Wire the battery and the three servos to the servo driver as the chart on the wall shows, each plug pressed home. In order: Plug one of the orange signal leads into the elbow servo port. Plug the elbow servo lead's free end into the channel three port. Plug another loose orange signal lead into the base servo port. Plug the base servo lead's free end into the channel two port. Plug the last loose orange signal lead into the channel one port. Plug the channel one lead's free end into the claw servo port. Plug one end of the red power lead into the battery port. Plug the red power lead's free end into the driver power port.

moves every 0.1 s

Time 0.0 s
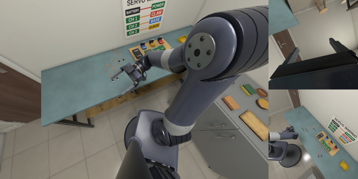C564 R477604305422527444557493418110e539526283

R501499499
B502500503
B506501512
R501500500 B512502525
B518504537
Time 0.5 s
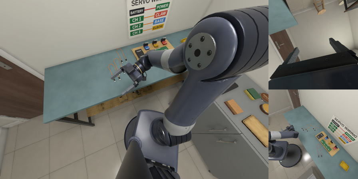C564 R477604305422527444557493418110e539526282

B524505548
B529506558
B532507565
B535508571
B537509575
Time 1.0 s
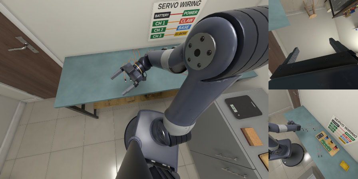C564 R477604305422527444557493418110e539526283

B538509576
B537509575
B535509572
B533508568
B530507562
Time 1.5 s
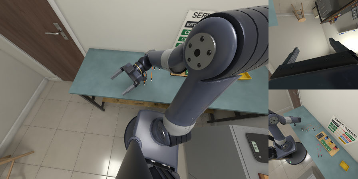C564 R477604305422527444557493418110e540526281

B527505554
B522504543
B516503532
B510502520
hold
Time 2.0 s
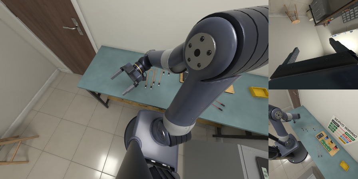C564 R477604305422527444557492418110e539526282

hold
hold
hold
R503500501500500500460
R514505507502500499460
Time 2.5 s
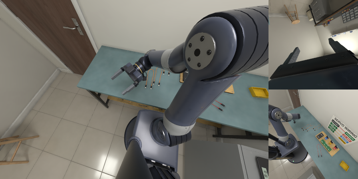C564 R477604305422527444557493418106e539526283

R526511514505500498460
R536515520509499495460
R540516522513498492460
R540516522515498491462
R538516521516497490500
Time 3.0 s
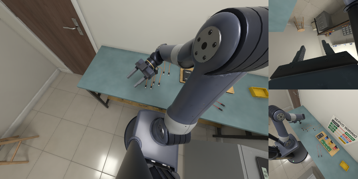C564 R497612317428547450558503419056e544527285

R536515520516496490500
R534514520516495490500
R533514519515495490500
R533514519514494489500
R535515519514493489500
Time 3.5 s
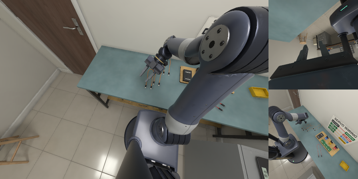C564 R516620329443572460568513427041e547527285

R535515520513492489500
R537516521511490488500
R539517523510489488500
R542518524508488489500
R545518525507487490500
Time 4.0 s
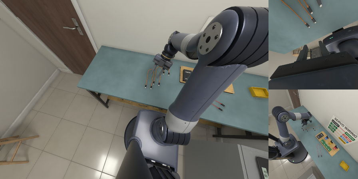C564 R534628340464587466581511443041e550529291

R545519526504487492500
R544519526501487493500
R544519525498488495500
R543518525497489497500
R544518525496490498500
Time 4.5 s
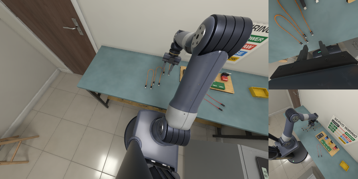C564 R560639356483590460594502465041e557540308

R542518524495491499500
R541518523495492501500
R540519522495494501500
R529519517497497500500
R517518512
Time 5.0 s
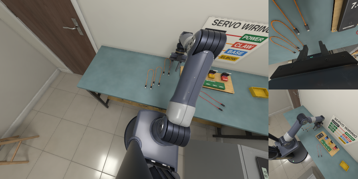C564 R579650367487586451597500474041e567558324

R507511506
hold
hold
R500499499
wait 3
R500499498
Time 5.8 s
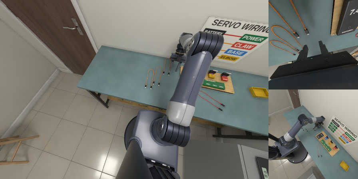C564 R580652369487586451597500475041e568561326

hold
R500499499
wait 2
R491503503
R483508509500499501500
R477512512
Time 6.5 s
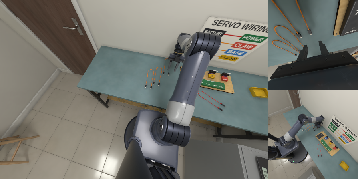C564 R578653370487586451597500475041e566563327

R475513513500499500500
R478511511
R484508508
R492504503
hold
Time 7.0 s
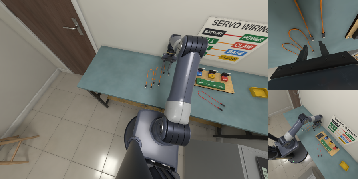C564 R567659376488586451597500476041e561568331

R500499499
hold
R500501499500500500485
R500508499
R500516499501501500500
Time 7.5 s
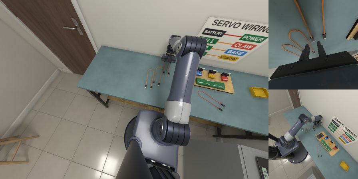C564 R567661376488586451597500476026e561569332

R500518498
R500514498
R500507498
R500502499
R500501499500500500474
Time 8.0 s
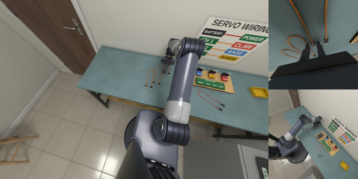C564 R567666376487586451597500475026e562571333

hold
hold
hold
hold
hold
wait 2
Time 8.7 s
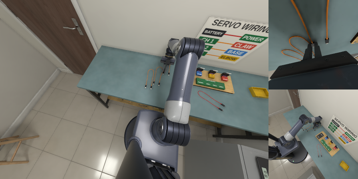C564 R566666376487586451597501475011e562571333

R507486498503500499500
R513470497506500498500
R518460496512500497500
R522461495516499496500
R528468495517500494500
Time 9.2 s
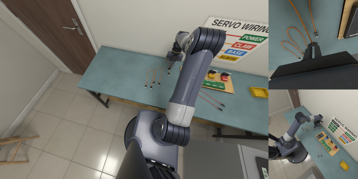C564 R575650374492595469597501476011e563555323

R532478495517500494500
R533486495517500494500
R534490494518499493500
R533495494518499493500
R533497495518500493500
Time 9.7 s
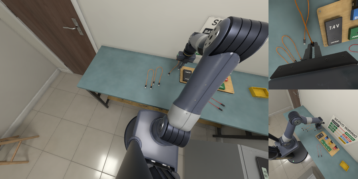C564 R593644372503600502597497476011e566541306

R533499495517500493500
R532499495517500493500
R532500495517500493500
R533500495518499493500
R533500495518499494500
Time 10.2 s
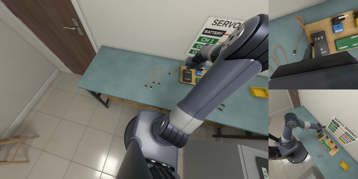C564 R611644370515593534597494475011e570535296

R532499495518500495500
R530499496517500495500
R527499497515499496500
R525500498513499497500
R525499497512499497500
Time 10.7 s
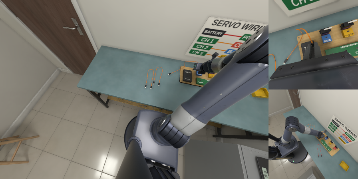C564 R627644368521579558596494473011e577535291

R525499497512499497500
R525498497512499497500
R533498497515499498500
R543498495518499498500
R549500494518498498500
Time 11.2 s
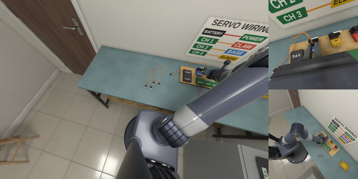C564 R646644366522561576597498474011e590541289

R548502495516498499500
R532511500511499499500
R514520506
R503516507502500500500
R499506503
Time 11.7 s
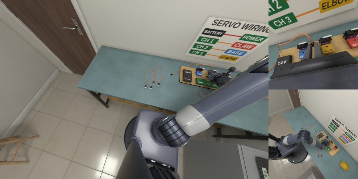C564 R657651367521550584597501476011e604553291

R499500499
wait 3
R499499500
hold
R499499500
hold
hold
R512500496
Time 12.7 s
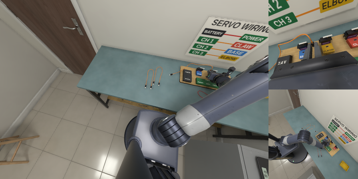C564 R657651368521550584597501476011e604553291

R525500492499500500500
R527500491
R523499493
R513499496
R504500498500501499500
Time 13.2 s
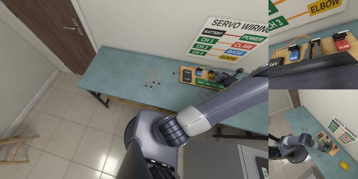C564 R669651365521551584597500476011e609557288

hold
hold
hold
hold
hold
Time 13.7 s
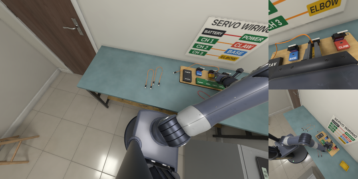C564 R669651364522550584597500475011e609557288

hold
hold
hold
R500504499500499500500
R500509499501499500500
R500510499
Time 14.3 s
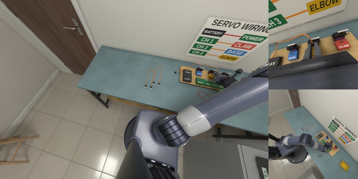C564 R669653364521550584597500476011e611559289

R499508499
R499505499
R499503500
R499503500
R499504500
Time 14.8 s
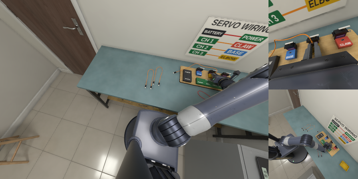C564 R669657364521550584597500476011e612561289

R499505500
R500506500
R500508500
R499509500
R499508500
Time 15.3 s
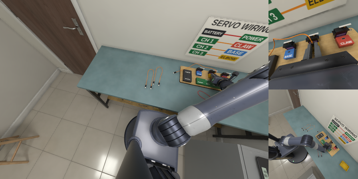C564 R669659365521549585597500476011e613562290

hold
hold
hold
R499503500
R499500500
R499499500
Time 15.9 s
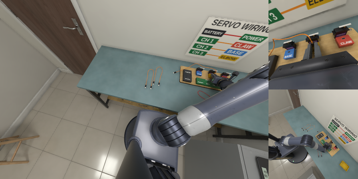C564 R669658364521550584597500476011e613562290

R499498500
hold
hold
R500498500501499500514
hold
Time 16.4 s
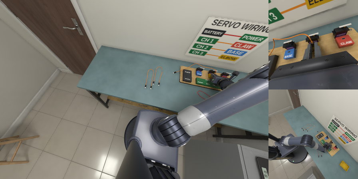C564 R669658364520550584597500477016e613562290

R500498499500500500500
R499499499
hold
hold
hold
R496488489498502501500
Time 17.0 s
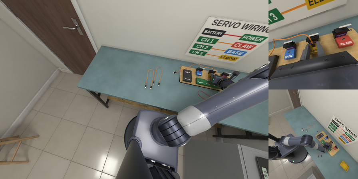C564 R669658364520550584597500476025e613562290

R492475479495504502500
R488465479490506504500
R483464485486507507500
R477470495485509508500
R472478503485510509516
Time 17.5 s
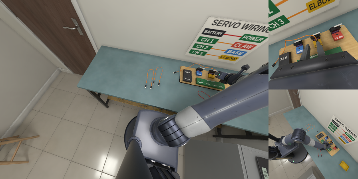C564 R662642356525566571593503465025e597543284

R469487508485510510500
R469492509486510510500
R470496509486510511500
R472498508487509512500
R473499507487509512500
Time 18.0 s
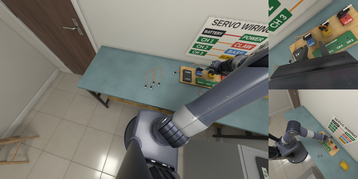C564 R645638362520585548585510448041e584537288

R473499506488510512500
R474499506488510512500
R474500507488509513500
R475500508489508514500
R475499507489508514500
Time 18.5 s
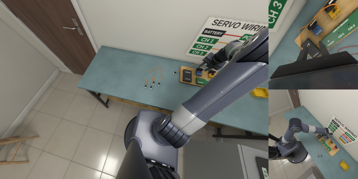C564 R632638365507596527573514433041e582539295

R476499506489508513500
R475499507490508513500
R475500508490508514500
R475500507489507514500
R476501507489507514500
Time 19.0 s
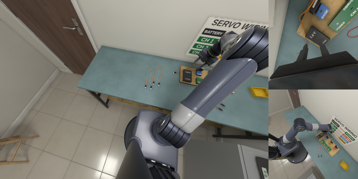C564 R619638369484598508558516420041e583546303

R475503507489507514500
R475505507489507514500
R474507508488507514500
R475511507488506513500
R476517506489506513500
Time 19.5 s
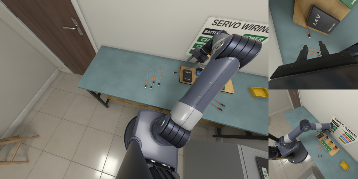C564 R604642374457590489542509410041e587558314

R478525506489506513500
R481531505489505512500
R486531503492503509500
R490526501497502504500
R494516500499501501500
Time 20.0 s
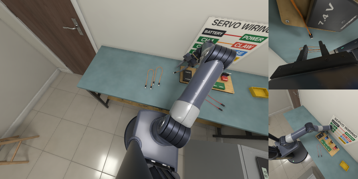C564 R595657376441578479534500406041e590574323

hold
hold
hold
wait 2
R501499499
hold
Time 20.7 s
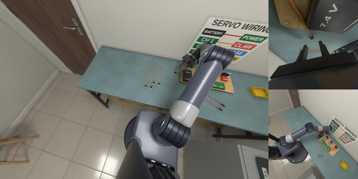C564 R595658377441578479534500406041e590575324

hold
hold
R496509498500501499485
R494518498501502499500
R495519498
R497515499
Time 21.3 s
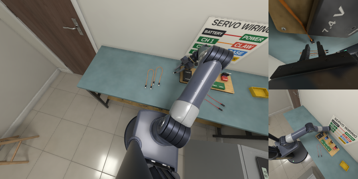C564 R593663376442579480532500405027e590576324

R498508499
hold
hold
R500499499500500500474
hold
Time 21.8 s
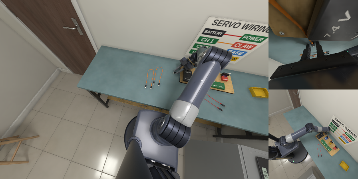C564 R593666376441579480532500405017e590577325

hold
hold
hold
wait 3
R504485497502499497500
R509470495504498495500
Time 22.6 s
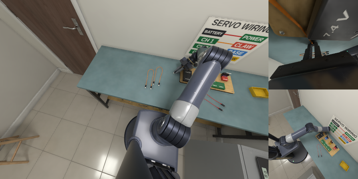C564 R593664376443580481533501406011e590575324

R513463493508497492500
R515463492510495489500
R516466491511494487500
R518471490511494486500
R520476489511494486500
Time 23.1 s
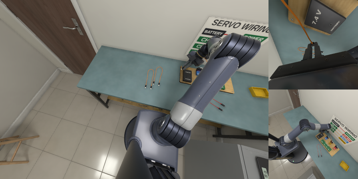C564 R602646372462592493542510410011e584554312

R522480489511493486500
R523485488510493486500
R525489487510493486500
R525492487509493486500
R525494487509493486500
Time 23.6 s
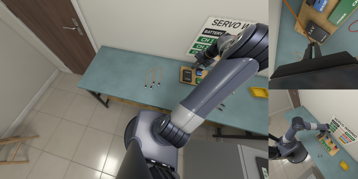C564 R614639367484599507555514418011e580541300

R525497487509492486500
R526499487509492486500
R527499487509492486500
R528499486509491486500
R528500486509491487500
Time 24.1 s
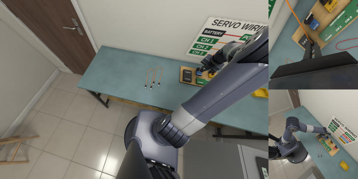C564 R630637359510596525572510431011e578535290

R529500486509491487500
R530500486509491487500
R532499485510490487500
R533499484510489488500
R536500483510489489500
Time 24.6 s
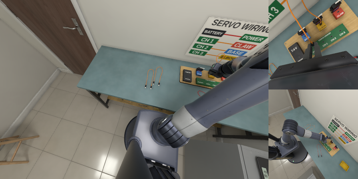C564 R645637352525587543583503445011e582534283

R538500482511489490500
R541500481512488491500
R543503480512488492500
R543508481512488494500
R537519485512489496500
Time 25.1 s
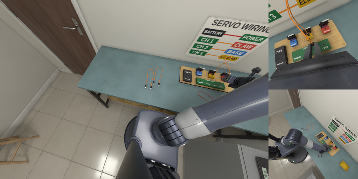C564 R670640341525571566594499466011e598541276

R526530490511491497500
R515533498507495498500
R507528503
R502516504
hold
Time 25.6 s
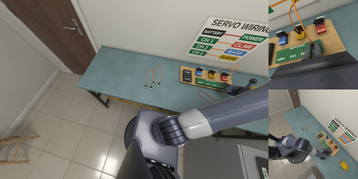C564 R678654340521563575596500474011e613555276

hold
hold
hold
hold
R498499500
hold
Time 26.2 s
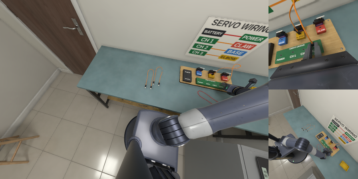C564 R678654340521563575596499474011e612555277

hold
R499500500
hold
R500500500
R501503500500499499500
R502506500
R501506500500500499500
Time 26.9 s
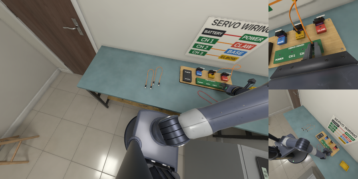C564 R678656340521563575597499474011e614556277

R500504500
R499503500
R499504499
R499505499
R499507499
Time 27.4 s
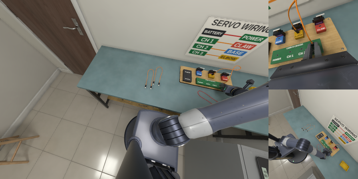C564 R679658340521563575597498474011e615557277

R499508499
R499509499
R499507499
hold
hold
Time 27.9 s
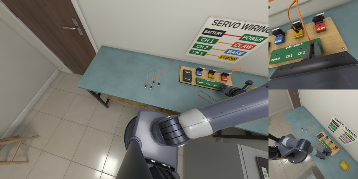C564 R679659340521562576597498474011e616558278

R499504499
R499501499
R499500499
R499499499
hold
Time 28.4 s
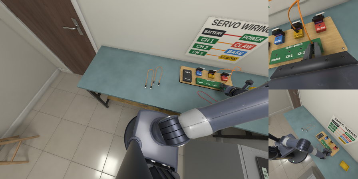C564 R679659340521563575597498474011e615558277

hold
hold
R499499499500500500514
hold
hold
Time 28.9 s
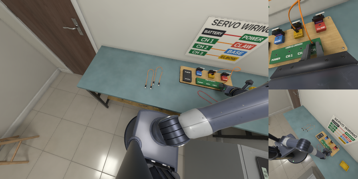C564 R678659340521563575597498474025e615558277

hold
hold
hold
R496485491499500499500
R492471482497501499500
R486461481494501499500
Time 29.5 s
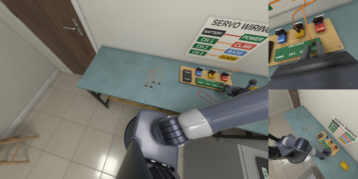C564 R677653336522564573596497474025e611552275

R480459486492502499500
R468467495490502498500
R456478503488502499516
R448489507487502500500
R447495507486502501500
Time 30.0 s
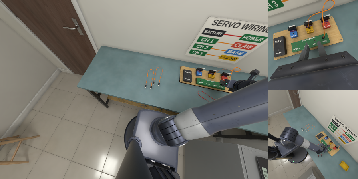C564 R661638334526575561595490471031e588534273

R445499507484502503500
R446500507483502504500
R448500507482502505500
R448500507481502506500
R452500506482502507500
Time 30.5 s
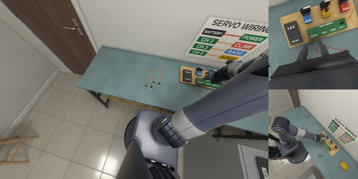C564 R629637339522592532595487472041e570528276

R454500505482501508500
R457499505482501508500
R457499506482502509500
R458500506482502509500
R460500506483501509500
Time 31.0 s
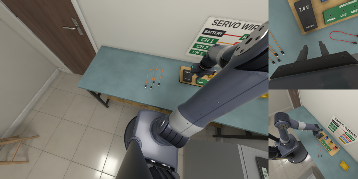C564 R605637342509600500596491473041e565529284

R460500506483501510500
R460500506483501510500
R459500506483501509500
R460500505483501508500
R458502506482501508500
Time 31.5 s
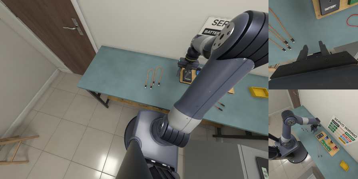C564 R583637345494595468596497473041e563534298

R458504506482501508500
R457509506482501508500
R458516506483501507500
R463528505484501505500
R471536503486500504500
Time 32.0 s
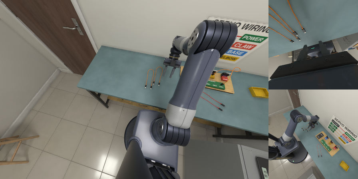C564 R560645348483578440596499472041e559549317

R481536501492500503500
R488530499
R495516498
R499505498
hold
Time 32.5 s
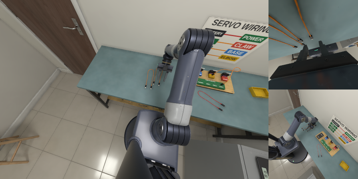C564 R554658348481573434596500472041e557558326

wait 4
R501499498
hold
hold
hold
R498509496500500500485
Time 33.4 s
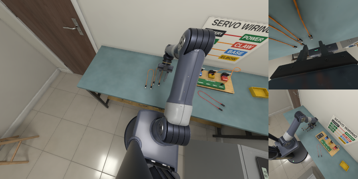C564 R555658348481573434596500472041e558557325

R495519494
R496520494
R498516495
R499509497
hold
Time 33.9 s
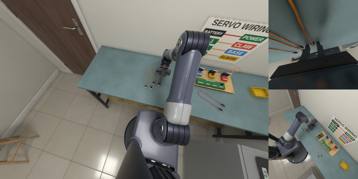C564 R553667346481573434596500472026e557561328

hold
R500500499501500500474
hold
hold
hold
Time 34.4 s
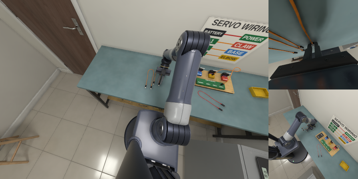C564 R553667346481573435596500472012e557561328

hold
hold
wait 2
R506485500503500499500
R511470501507500498500
R514463502512500497500
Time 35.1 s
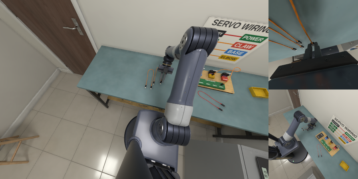C564 R556658346482578440596500472011e558555323

R516463503515500496500
R519465503517500495500
R520471503517499495500
R523476504518499495500
R525480505518500494500
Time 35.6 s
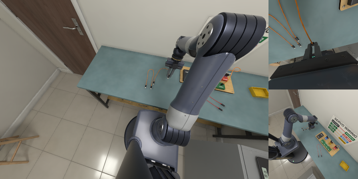C564 R565643349489593465596501473011e558537304

R527485506518500494500
R528489506517499493500
R530493506517499493500
R530495507517500493500
R531497507517500493500
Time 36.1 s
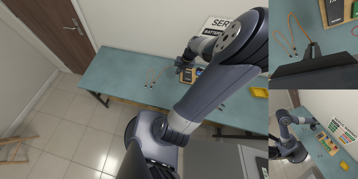C564 R583638353502600501596498473011e559530290

R531499507518499493500
R532500507518499493500
R533500508517500492500
R535500509517500493500
R537500509518499494500
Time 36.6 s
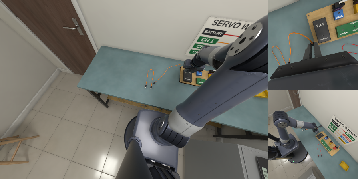C564 R599637358513595530596495473011e562528283

R540500510518499494500
R543500511518499494500
R545500511517499495500
R546500511515499496500
R548502512514499497500
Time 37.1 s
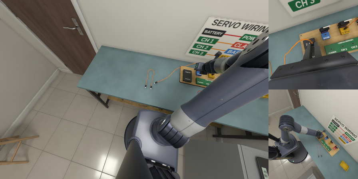C564 R623637364521579557596494473011e573531285

R550505513513499498500
R544516513511499500500
R534529511509498501500
R521533509506498500500
R510529508
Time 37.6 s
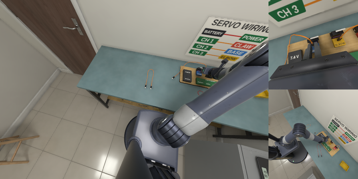C564 R644649369520569570597499474011e592544293

R502519506501500500500
hold
hold
hold
hold
hold
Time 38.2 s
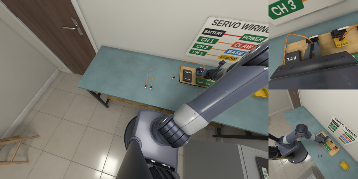C564 R644654371520568570597499474011e594547295

R498500500
hold
hold
R500499500
hold
R499500499501500500500
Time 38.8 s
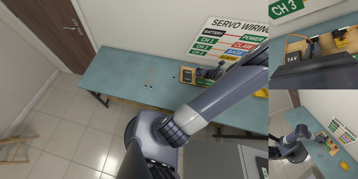C564 R644654371520568570597499474011e594547295

R499503498
R499506497502501500500
R499505498
R499504499
R500503500
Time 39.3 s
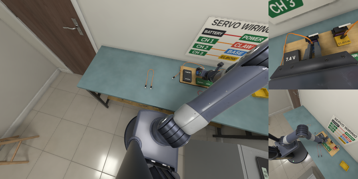C564 R644657371520567572596500473011e596549296

R500504500
R500504499
R500506500
R500509500
R500511500
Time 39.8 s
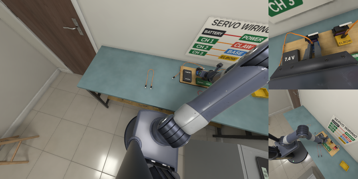C564 R644659371520566572596500473011e597550297

hold
hold
R500503499
R500501499
R500499499
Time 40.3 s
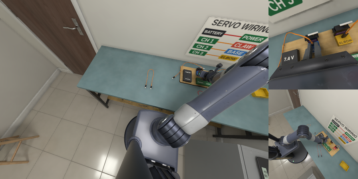C564 R644659371520566572596500473011e597550297

R500498499
hold
R500498499500500500500
hold
hold
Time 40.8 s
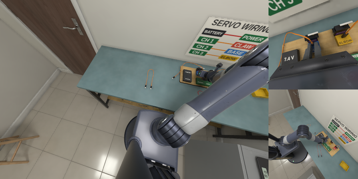C564 R644659371520567571596500473011e596550297

R500498499500500500515
R500498499500500500514
hold
hold
hold
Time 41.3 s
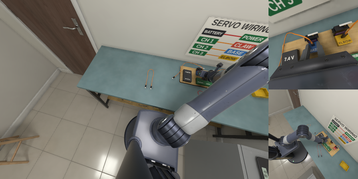C564 R644658371520567571596500473025e596550297

hold
R496487491498501501500
R493474483495503503500
R490468482492504504500
R490471485489505506500
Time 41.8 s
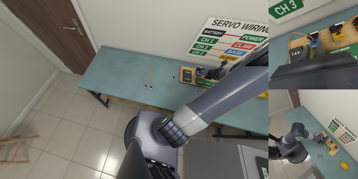C564 R641648365520574565595502469025e590542291

R487474489488506507500
R483478493487507508500
R478482497486507508516
R475489499486507509500
R473493499485507510500
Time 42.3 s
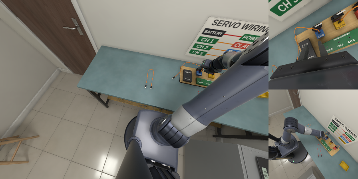C564 R630638363513589543590507457040e578534288

R474496499485507511500
R475497499486507511500
R476499499486507511500
R476499500486506511500
R477499500486506511500
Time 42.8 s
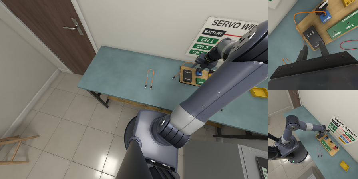C564 R616637363498598517582512444041e576536293

R477500500486505511500
R477501500486505511500
R478502500487505511500
R478504500486505511500
R478505500486505511500
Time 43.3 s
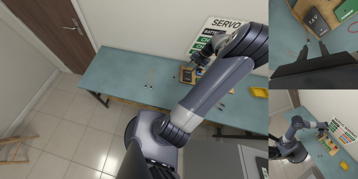C564 R605639363480598494574511434041e577542303

R478507500486505511500
R479510500486505511500
R480514500485504510500
R483518500485504510500
R484523500485504510500
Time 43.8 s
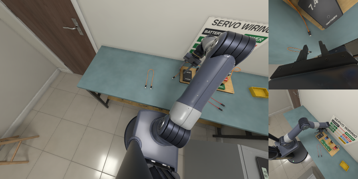C564 R593647363459586469566504425041e581555315

R486527499487503509500
R488527498491502506500
R492523498496501503500
R495513498
hold
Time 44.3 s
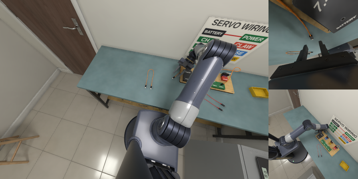C564 R588658363452578460564500423041e584567323

R500499500500501500500
hold
R501499499500500500500
R500501499500500500485
R498510498
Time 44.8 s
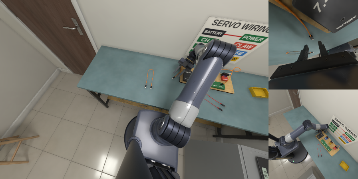C564 R589659363451578460563500422032e584568323

R497518498500499501500
R497518498
R498514498
hold
R500502499
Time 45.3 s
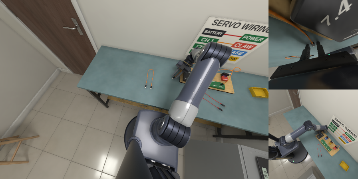C564 R588666362451577459564500423026e585572325

R500499499501500500474
hold
hold
hold
hold
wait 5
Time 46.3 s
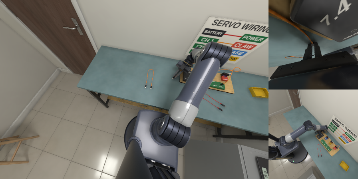C564 R588666362451577460564501423011e585571325

R505485498502500498500
R510471496506499495500
R513465495510498492500
R514466494513496490500
R516468494514496490500
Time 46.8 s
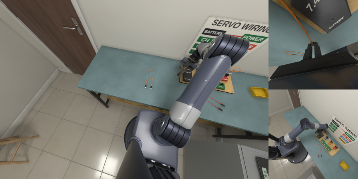C564 R593653361461587470566504425011e582557316

R517471494514496489500
R519476494514495488500
R520480493513495488500
R522484492513495489500
R523488492513495489500
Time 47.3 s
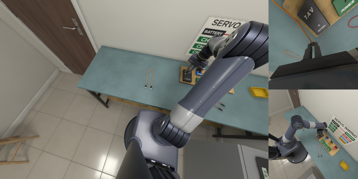C564 R604641358482598492574508433011e576541301

R525491492513495488500
R526493492513495488500
R527495491513494488500
R527497491513494487500
R527498491513494488500
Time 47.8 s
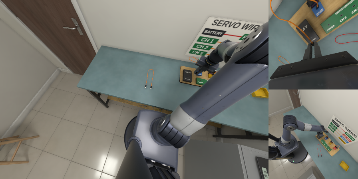C564 R617638354501599513581507442011e574533289

R528499491513494488500
R529500491513494489500
R531500491514493489500
R532500491514493489500
R534500490514493490500
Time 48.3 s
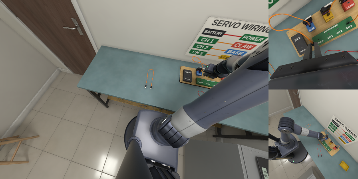C564 R635637349520589541589501455011e576531281

R536500489514492491500
R539501489514492492500
R543503488515492493500
R545506488515491494500
R539517490514491495500
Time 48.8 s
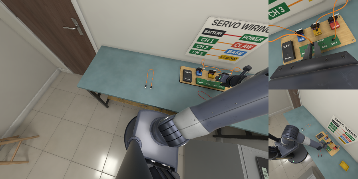C564 R657639343523572565595499468011e592537277

R530529494513493496500
R518533500508496498500
R508528505503498499500
R502516504
R499506501
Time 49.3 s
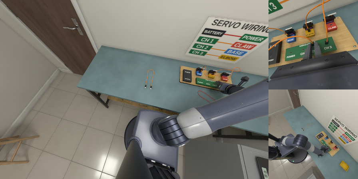C564 R666654343520563575597499475011e607550278

hold
hold
hold
hold
R499499500
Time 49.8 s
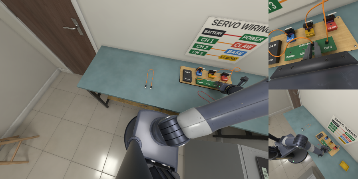C564 R666654343520563575597499475011e607550279

R499499501
hold
hold
hold
hold
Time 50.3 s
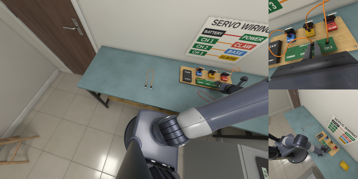C564 R666654343520563575597499475011e607550279

hold
hold
hold
hold
hold
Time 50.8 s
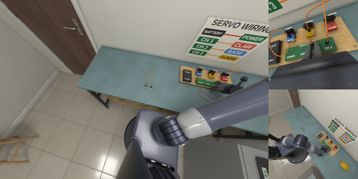C564 R666654343520563575597499475011e607550279

hold
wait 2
R500504499501500500500
R500507499
R500506500
R500504500500501499500
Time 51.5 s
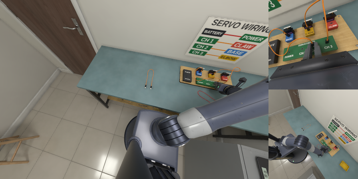C564 R666657343520563575597499475011e609552279

R499504500
R499504499
R499505499
R499507499
R499509499
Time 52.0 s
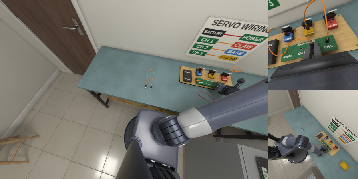C564 R666658343521562576597499474011e610553280

R499509499
R499507499
hold
hold
R499504499
R499501499
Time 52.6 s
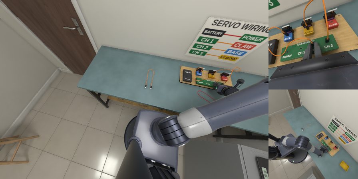C564 R667659343521561576597499475011e611553280

R499500499498500501500
R499499499
hold
hold
R499499499500500500514
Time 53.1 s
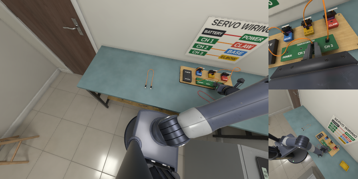C564 R666659343520563575597499474011e610553280

hold
hold
hold
hold
hold
R497486491499500500500
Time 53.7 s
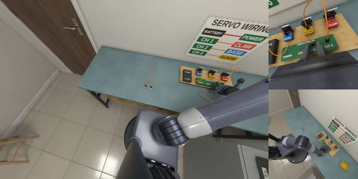C564 R666658343520563575597499474025e610553280

R493473482498500499500
R487462479495501499500
R481460484492501499500
R469466492491501498500
R457477500489502499516
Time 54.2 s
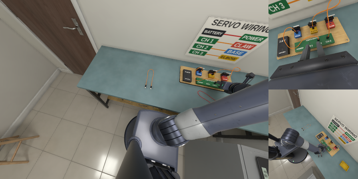C564 R655640335524571567596493473025e593537273

R450489503488502500500
R447495503487501501500
R446499503485500502500
R447500502484500503500
R447500502483501504500
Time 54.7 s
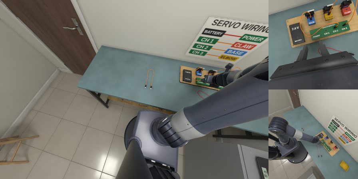C564 R626637337523586546596489474041e570527272

R449500501482501505500
R452500501481501506500
R455499501481501506500
R457500502482501507500
R459500502483500508500
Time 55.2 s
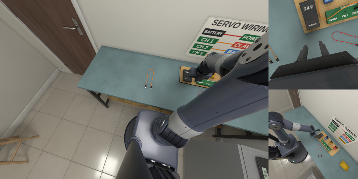C564 R603637338515597518597490476041e560525274

R460500502483500508500
R460499502483500508500
R461499502482501508500
R462500502482501509500
R462500503482500509500
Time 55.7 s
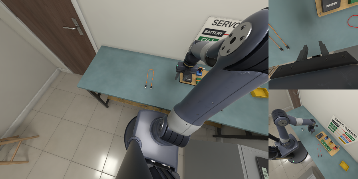C564 R582637339502599486597495478041e558527284

R461500502482500508500
R461500502483501507500
R461500502483500507500
R460502502482500507500
R460504503482500506500
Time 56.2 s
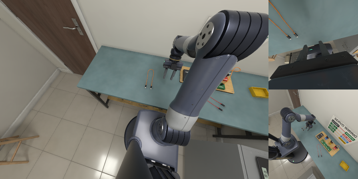C564 R558638340489587451598500478041e555535300

R458510503482500505500
R459517502483500504500
R465528501484500504500
R473536500487500503500
R482535499493500502500
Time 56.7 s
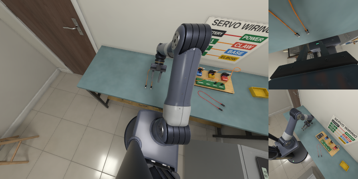C564 R539652340485568428598499479041e548551321

R489528497
R495516497
hold
hold
hold
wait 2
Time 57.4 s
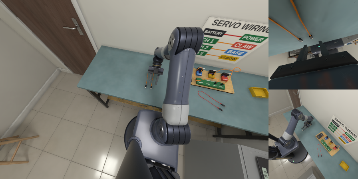C564 R537658340484568428598500479041e547556325

R502499498
hold
hold
hold
R498509496500500500485
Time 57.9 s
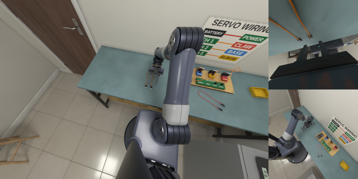C564 R537658340484568429598500479041e547556325

R495519493
R496520493
R498516494
R500509496
hold
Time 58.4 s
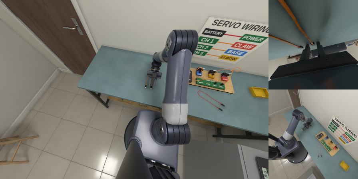C564 R536666337484568428598500479026e546560328

R501500499501500500474
hold
hold
R500500499
hold
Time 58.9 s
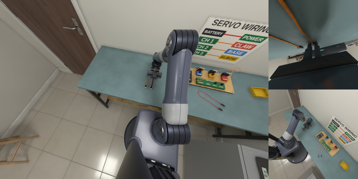C564 R536666337484568429598500479011e546560328

hold
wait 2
R505485499502500499500
R511469500505500499500
R516459500511501499500
R520457499516501498500
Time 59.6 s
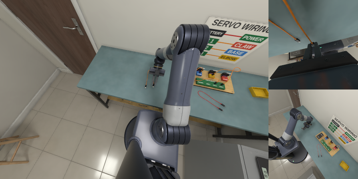C564 R540656338485574435598501478011e548549319

R524461499518500496500
R528468500518500496500
R531476500517500496500
R533482500518500495500
R534488501518500494500
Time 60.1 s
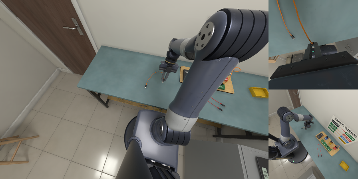C564 R555640339490593464597502478011e552532295

R535492501518500494500
R536496501518500494500
R537498500518500493500
R537499500517500493500
R538500501517500492500
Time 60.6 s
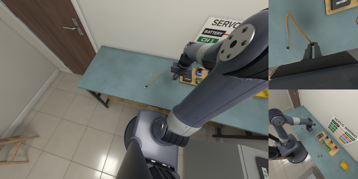C564 R573637339500600494597498478011e555525279

R539500502518501492500
R540500502518501493500
R543500502517500493500
R546501502517500493500
R550500503518500493500
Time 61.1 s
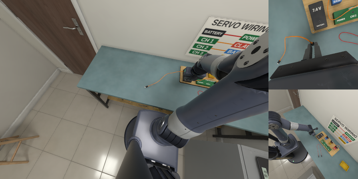C564 R598637341514595529597493475011e558524272

R552500503518500494500
R553500503516500496500
R556500503515500496500
R557500503513500497500
R555500503512500499500
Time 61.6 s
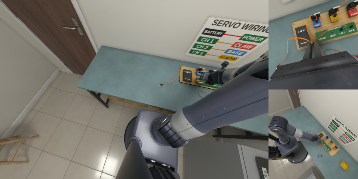C564 R628637342521582554596493473011e571527274

R553503504510499500500
R552508503508499501500
R543520503507499502500
R533531504506499502500
R519534505
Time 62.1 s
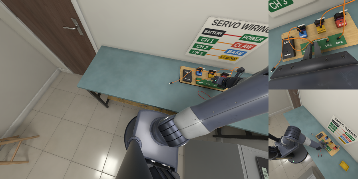C564 R651644344518574564597499474011e594539279

R508529505
R501516504
hold
hold
hold
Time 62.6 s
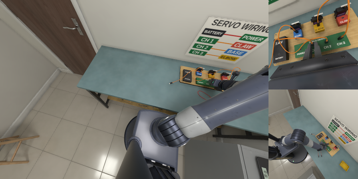C564 R655654346518573565597499474011e599544282

hold
hold
R499500500
hold
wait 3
R499503499501500500500
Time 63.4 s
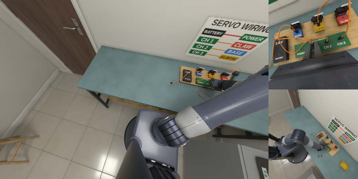C564 R654654346518573566597499474011e599544282

R499507499501500499500
R499507499
R499504500
R499503500
R499504500
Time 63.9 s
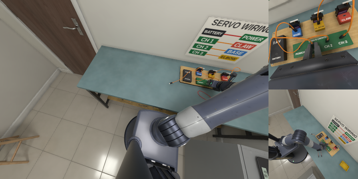C564 R654657346518573566597499474011e601546283

R499505499
R499506499
R499509499
R499509499
R499507499
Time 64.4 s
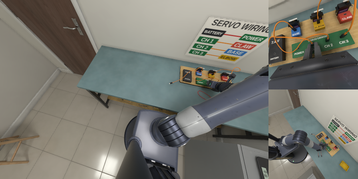C564 R654659346519572567597499474011e602547284

hold
hold
R499503499
R499501499
R499499499
hold
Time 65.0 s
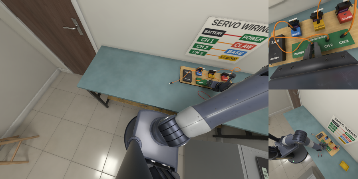C564 R654659346518573566597499474011e602547284

hold
R499498499500500500515
R499498499500500500514
hold
hold
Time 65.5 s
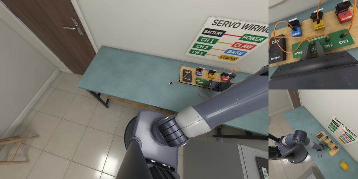C564 R654659346518573566597499474025e601547284

hold
hold
R497486492499502501500
R493472484497504501500
R488461483493508503500
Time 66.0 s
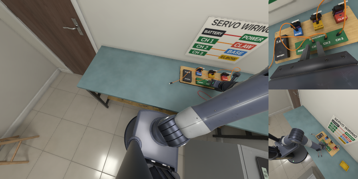C564 R652651342520575563595500470025e597542281

R483459486490511505500
R474468494488512507500
R466481502488512509516
R464490506489512510500
R465495505489511511500
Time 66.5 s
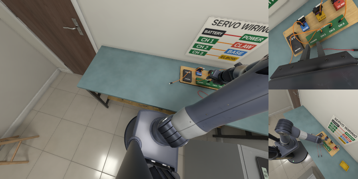C564 R636638341520588542586505450025e577530277

R468497504489511512500
R471499504490511513500
R473499504490510514500
R473499504490508514500
R474499504490508514500
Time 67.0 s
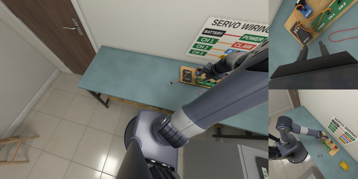C564 R621637343502597522573514433041e573530281

R475500504491508514500
R477500504491508514500
R477499504490507515500
R477500504490507515500
R478500503490507514500
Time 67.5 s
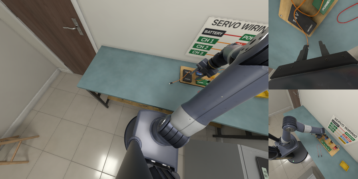C564 R609637346480598507560518422041e576533288

R478501503490506514500
R478502504489505515500
R478503503489505515500
R478504503489506514500
R478506503489505514500
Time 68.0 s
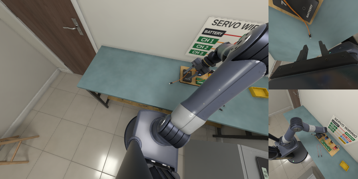C564 R596639348453588489545514412041e581540297

R479509503489505514500
R480513503488505514500
R481517503488504513500
R483522502488503513500
R485526502489503512500
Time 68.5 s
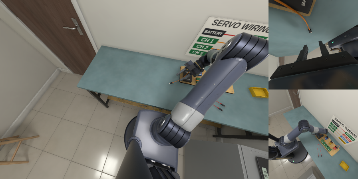C564 R586647349434571477537504407041e587553309

R487528501493503509500
R489524499497501504500
R494514498
R498504499500500500500
hold
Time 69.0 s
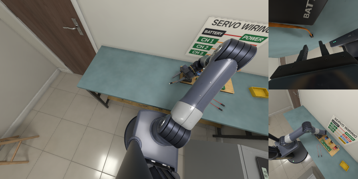C564 R582658349427563473535500406041e590562315

hold
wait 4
R496509496500501499485
R493519495501501497500
R493520496
R494516497
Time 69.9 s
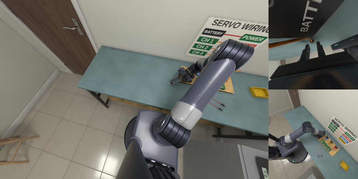C564 R579665348429565474534500406026e590563316

R497509498
hold
hold
R500499499500500500474
hold
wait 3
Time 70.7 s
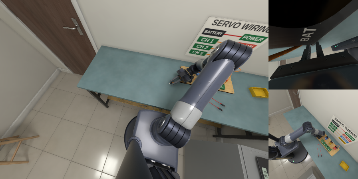C564 R579666348429565474534500406020e590564317

hold
hold
hold
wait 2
R505484500502500498500
R510469500504499495500
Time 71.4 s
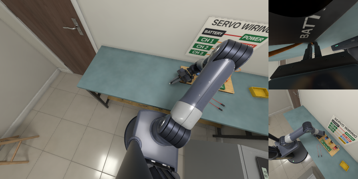C564 R580664348429566475534501406011e590562315

R515462499508498491500
R518462500511497488500
R520465500512496486500
R522469500511496486500
R525476500511495486500
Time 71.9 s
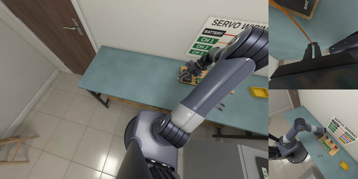C564 R590645349447584486540510409011e582544302

R527482501511495486500
R528487501510495485500
R530490501510494485500
R531493500510494485500
R531496500510494485500
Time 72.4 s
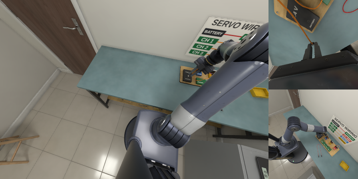C564 R604638350470595498552515416011e578537293

R530498501510493485500
R532499501510493485500
R532500501509493485500
R533500501508493485500
R534500501508492484500
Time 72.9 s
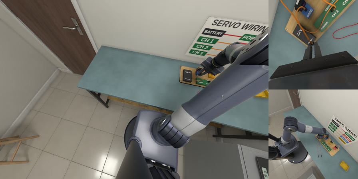C564 R624637351499599515567512427011e577534288

R535500501509492485500
R537500501509491485500
R540500502508491486500
R543500502508490486500
R547500502508489487500
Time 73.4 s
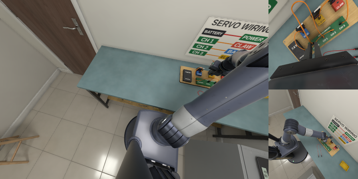C564 R645637352521592532581502441011e582535286

R551500502508488488500
R553500503508488490500
R553500503508489493500
R554500503507488495500
R552503503507489497500
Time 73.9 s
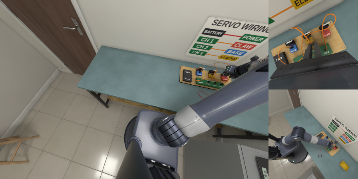C564 R671638353527583548591495458011e598545286

R551508502506490499500
R542519502505491500500
R531530503505493501500
R518534505503496501500
R508529505
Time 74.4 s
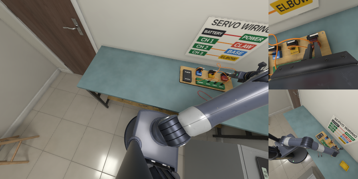C564 R694650356518578559596498474011e616565287

R501516503
hold
hold
hold
hold
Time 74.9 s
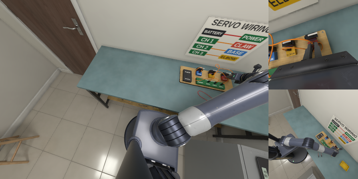C564 R695654357518578559596498474011e618568288

hold
R499499500
hold
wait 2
R496499494501500499500
R493500489
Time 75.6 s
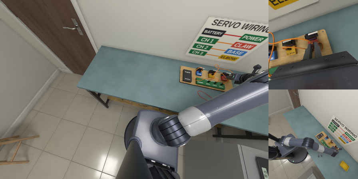C564 R694654355518578560596498474011e617567288

R494502492
R498505497501499500500
R500505501
R501502503500500500500
R501500506
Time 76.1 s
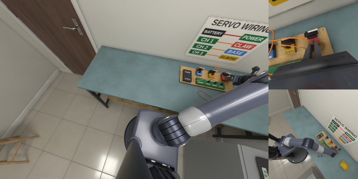C564 R693656355518577561597498474011e618567287

R501499507
R501499506
R501499505
hold
R500499501
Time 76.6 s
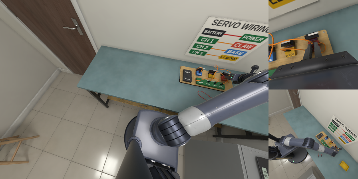C564 R694656358518578561597498474011e618569289

R499500501
hold
R499502500
R500503499
R500504499
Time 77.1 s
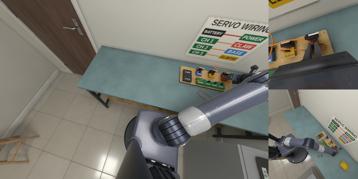C564 R694657358518577561597498474011e618570289

R499506499
R499509499
R499510499
R498509499
hold
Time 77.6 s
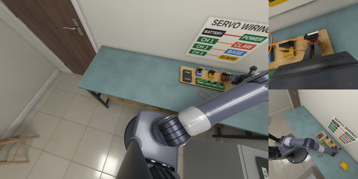C564 R695659358519577562597497474011e619571289

hold
R498503499
R498501499
R498499499
hold
R498498499
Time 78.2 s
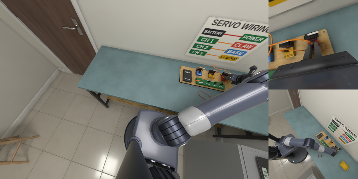C564 R694658358519577561596497474011e618570289

hold
hold
R498498499500500500514
hold
hold
R499499499
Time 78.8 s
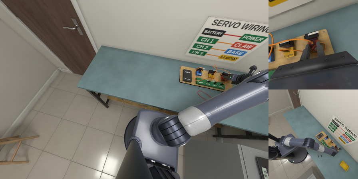C564 R694658358519577560596497474025e618570289

hold
hold
R497485492498498498500
R495471484495496496500
R493464481491494493500
R492466481487492492500
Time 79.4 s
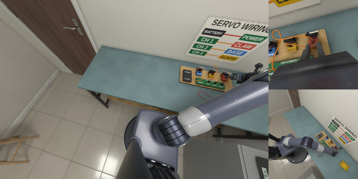C564 R693649353520581556597490479025e614562287

R491470481486491491500
R490478480486491492516
R489485478485491492500
R488491477484491492500
R488495477484492493500
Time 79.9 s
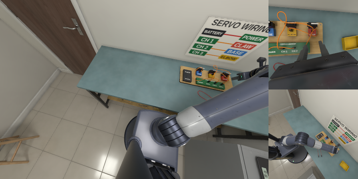C564 R688638343525589539596473499040e605550284

R489497478484492494500
R489497479484492494500
R489498479484492494500
R489499480483493494500
R489499480483493495500
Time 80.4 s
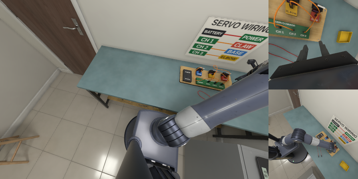C564 R682637331533593516591464523041e598544284

R490499481483493496500
R490500480483493496500
R490501481483493496500
R490501480482493496500
R489502480482493497500
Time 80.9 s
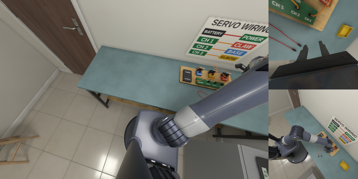C564 R677638320541591489582469548041e593541285

R489504480482494497500
R490506480482495497500
R490508481482494498500
R490512481482494498500
R491517483482495498500
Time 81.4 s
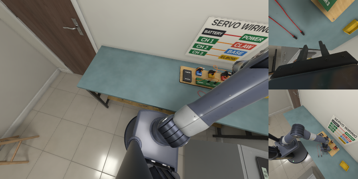C564 R671642310548580465574484565041e592542289

R492523484482495499500
R493527486483496499500
R495528488488497499500
R497524491494498499500
R498514494
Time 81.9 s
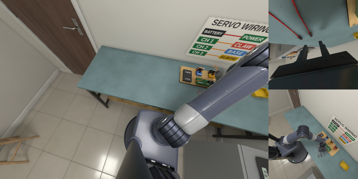C564 R668656303553568449570500572041e597551297

R499504498
hold
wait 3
R501500500
hold
R500500499
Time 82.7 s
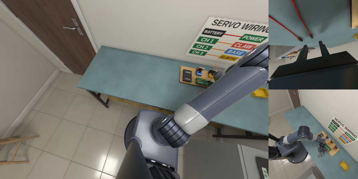C564 R669658302553568449570500572041e598552297

hold
hold
R501509498500499500485
R503519496
R503521496
R503516497
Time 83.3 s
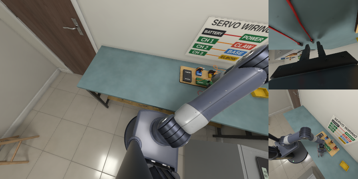C564 R669663301553568449569500572027e601556299

R501509498
hold
R499500499500499500474
hold
R499500499500500501500
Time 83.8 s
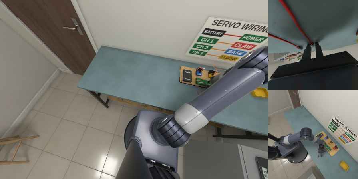C564 R670666301554568450568500573013e602557299

hold
hold
hold
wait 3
R496485503503500500500
R492470507506501501500
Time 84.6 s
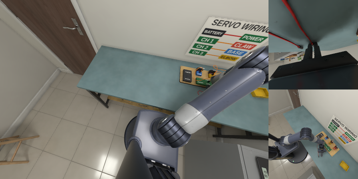C564 R669664301553569451569499573009e601555298

R489460511512501501500
R487461512516501502500
R485464514518502503500
R485470515518502504500
R484477517518502505500
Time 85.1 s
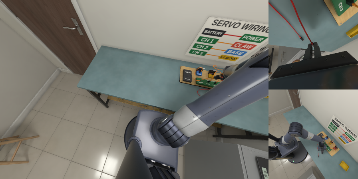C564 R663645309549583471571482568009e587538287

R482482518518502506500
R482487519518502506500
R482490519517502507500
R481493519517502508500
R481496519517502508500
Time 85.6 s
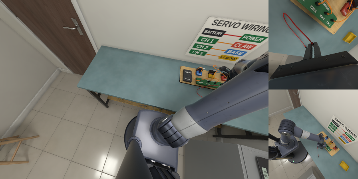C564 R653638319537593498576471558009e579531279

R481498520517502509500
R481499520517502509500
R481499519516502510500
R481500519516503510500
R480500520515503511500
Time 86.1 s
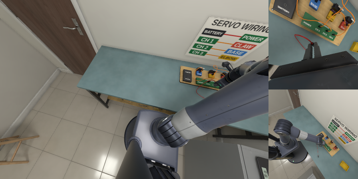C564 R643637330521594526584469544009e577529275

R480499521515502511500
R479499522515502512500
R478500522514502513500
R477500523513503513500
R475501525513503514500
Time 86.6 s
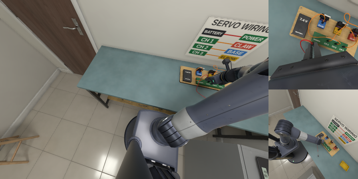C564 R631637341503587549592479533009e578530276

R472502528513502514500
R471506531512502514500
R473518529509502514500
R477529525507502513500
R485532518505502508500
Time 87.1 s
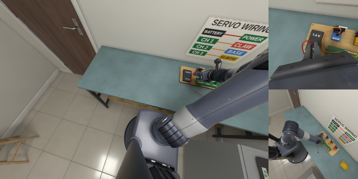C564 R617645356484575564596498527009e585536284

R493528510
R497516503
R499505500
R500500499
hold
R500500499
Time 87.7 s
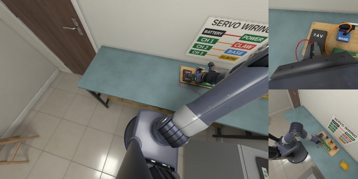C564 R615652359483574565597499526009e589540289

R500504497500499501500
R499508494
R500507495500500501500
R500504498
R499503500
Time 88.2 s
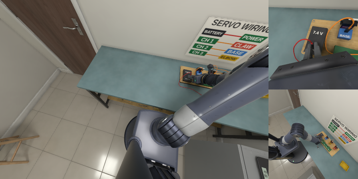C564 R615655357482574565596501526009e591542290

R499504500
R500506500
R500508499
R500509499
R500510499
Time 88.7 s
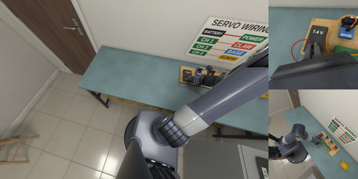C564 R615658358481573566596501526009e593543291

hold
R500507499
hold
hold
R500504499
R500501499
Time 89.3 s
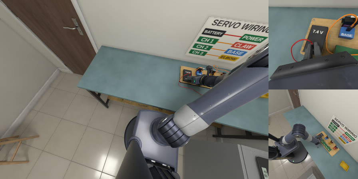C564 R615658358481573566596501526009e593543291

R500500499
R500499499
hold
hold
R500499499499500500516
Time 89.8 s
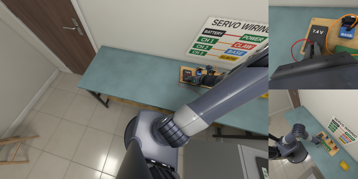C564 R615658358481574565596501526009e592543291

hold
hold
hold
hold
hold
R502487492498499496500
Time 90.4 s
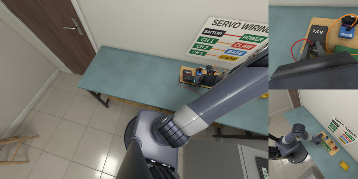C564 R615658357482575564596501526025e592543291

R504475485495498493500
R505470482492497489500
R504473483489497487500
R505475485487496486500
R506478486486496487516
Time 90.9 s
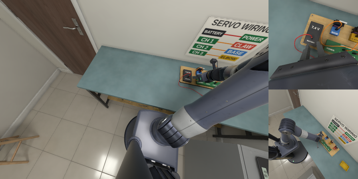C564 R618642349497587549593485534026e578532281

R508483486486496487500
R510489484486497487500
R511493483486497488500
R511495483485496489500
R511497483485496489500
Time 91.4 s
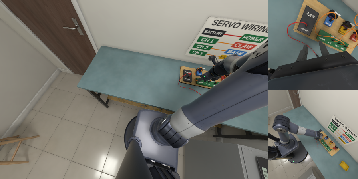C564 R624637341515596526585475545041e570528278

R511498483484496489500
R510499483484496489500
R510500483484497490500
R510501483484497490500
R510502484483496491500
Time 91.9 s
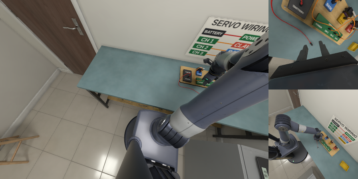C564 R629637333531595502578474557041e569529281

R510504485483497492500
R510506485483497492500
R509509485483497492500
R509512485482497493500
R508515487482497493500
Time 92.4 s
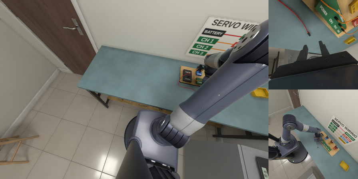C564 R634643324546584472570485570041e573533290

R507517488482498493500
R507521489482498494500
R507524489483498495500
R506525490488499497500
R505523492493499498500
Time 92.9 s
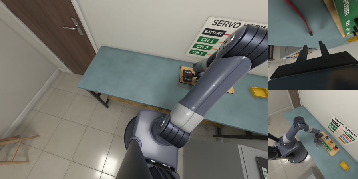C564 R638655319554569452567499574041e580545305

R503513495
hold
hold
hold
R500510499500500501485
R502520499500499501500
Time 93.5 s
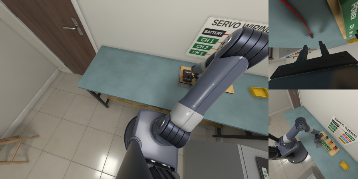C564 R638658318555568451567500574041e582549308

R503522499
R502516498
R501509498
hold
hold
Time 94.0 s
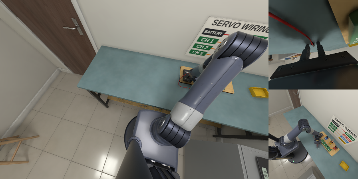C564 R639666318555568451566500575026e585553311

R500500499501500500474
hold
hold
hold
hold
hold
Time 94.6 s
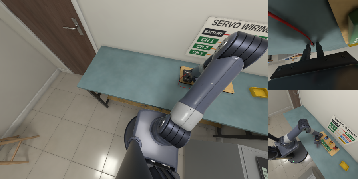C564 R639666318555569452566499575017e585553311

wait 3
R500500499
hold
hold
R500490501504501501500
R500480502508502502500
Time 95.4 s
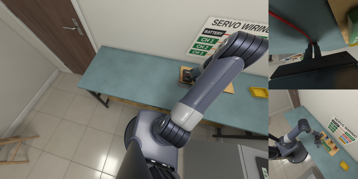C564 R639665318554570453567498574009e584551309

R500476503513503502500
R500478505516504503500
R500480505517504504500
R500482504517504504500
R499483504517505504500
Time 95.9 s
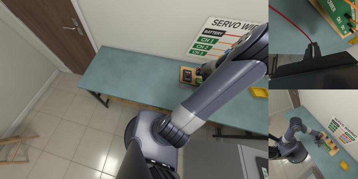C564 R639653321547584472572482567009e580539295

R499484504517505504500
R500485504517505505500
R499485505517505506500
R499486506516506506500
R499487506516506506500
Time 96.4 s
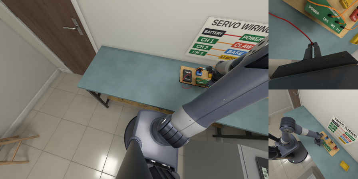C564 R639646323538592493580471553009e576531283

R500487507516506506500
R499487509516505506500
R499489511516505507500
R499491511516506508500
R500493513516506508500
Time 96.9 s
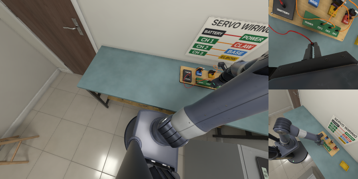C564 R639639328527595518588469535009e574529276

R500495515515506508500
R499498516515506509500
R499501517515506509500
R500503516515505509500
R499506516515505509500
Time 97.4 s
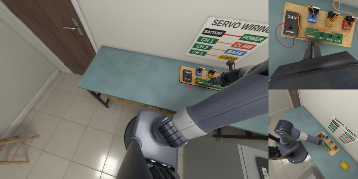C564 R639638336515590541596476517009e579530276

R499511515515506510500
R499515513514506510500
R500519511514505511500
R500521510513505510500
R501522509510504507500
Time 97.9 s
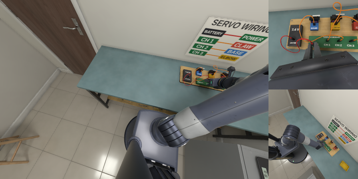C564 R639646343503578562600493503009e591537279

R500520507506503504500
R499512503503501502500
R499504500
hold
hold
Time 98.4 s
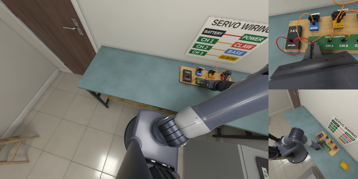C564 R639653346501574568600499499009e596542281

R499503501500500501500
R499507502
R500506503
R501502504
R501500505
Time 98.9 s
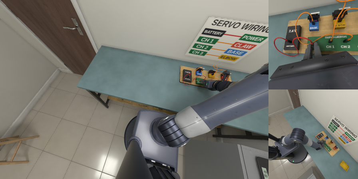C564 R639656347501574568600500499009e598543283

R501500507
R502500507
R501499505
R500499503
R500500502
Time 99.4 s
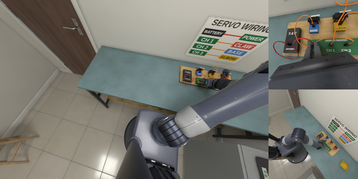C564 R640656350501574568600500499009e598544284

hold
R500501499
R500502499
R500504499
R500506499
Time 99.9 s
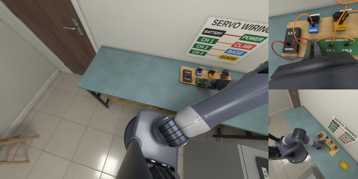C564 R640657350501573568600500499009e599545285

R500508499
R500509499
R500510500
hold
hold
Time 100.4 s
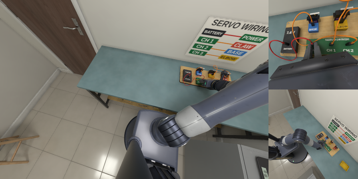C564 R640659351500573569600500500009e600546286

R500503499
R500501499
R500499499
R500498499
hold
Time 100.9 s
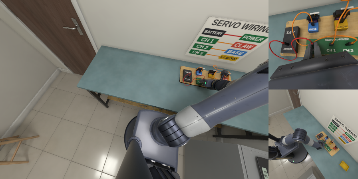C564 R640659350500574568600500499009e600546285

hold
R500498499500500500516
hold
hold
hold
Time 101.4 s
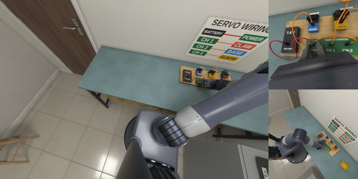C564 R640658350500574568600500499025e599546285

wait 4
R499500500
hold
hold
R499500499
hold
R499497498
R499486491
R498474482499500500500
R496465474494501498500
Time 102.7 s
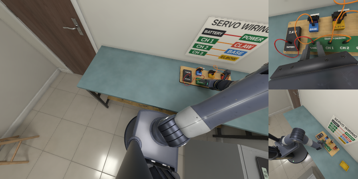C564 R640653346501574567600500499025e596542282

R494463471488502495500
R494466471485502494500
R494470474483502493540
R494473475482503493540
R494475476482503493540
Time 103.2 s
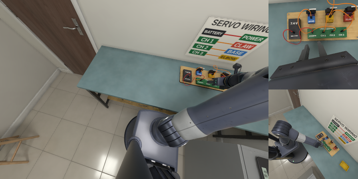C564 R637635332512588546599488497036e576528272

R494475475482503492540
R494473474483503492535
R494474476486503494500
R495479480490502496500
R497487488494501498500
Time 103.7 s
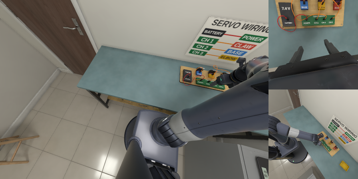C564 R634622320525594521597475497080e561523264

hold
hold
hold
hold
hold
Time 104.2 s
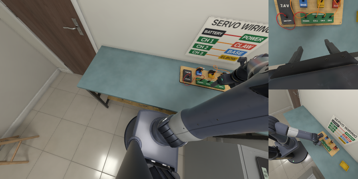C564 R633621319525595519597475497080e560523264

hold
hold
hold
hold
hold
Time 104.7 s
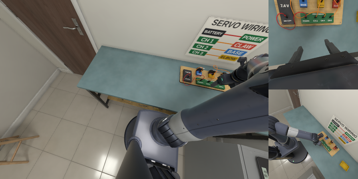C564 R633621319525595519597475497080e560523264

done
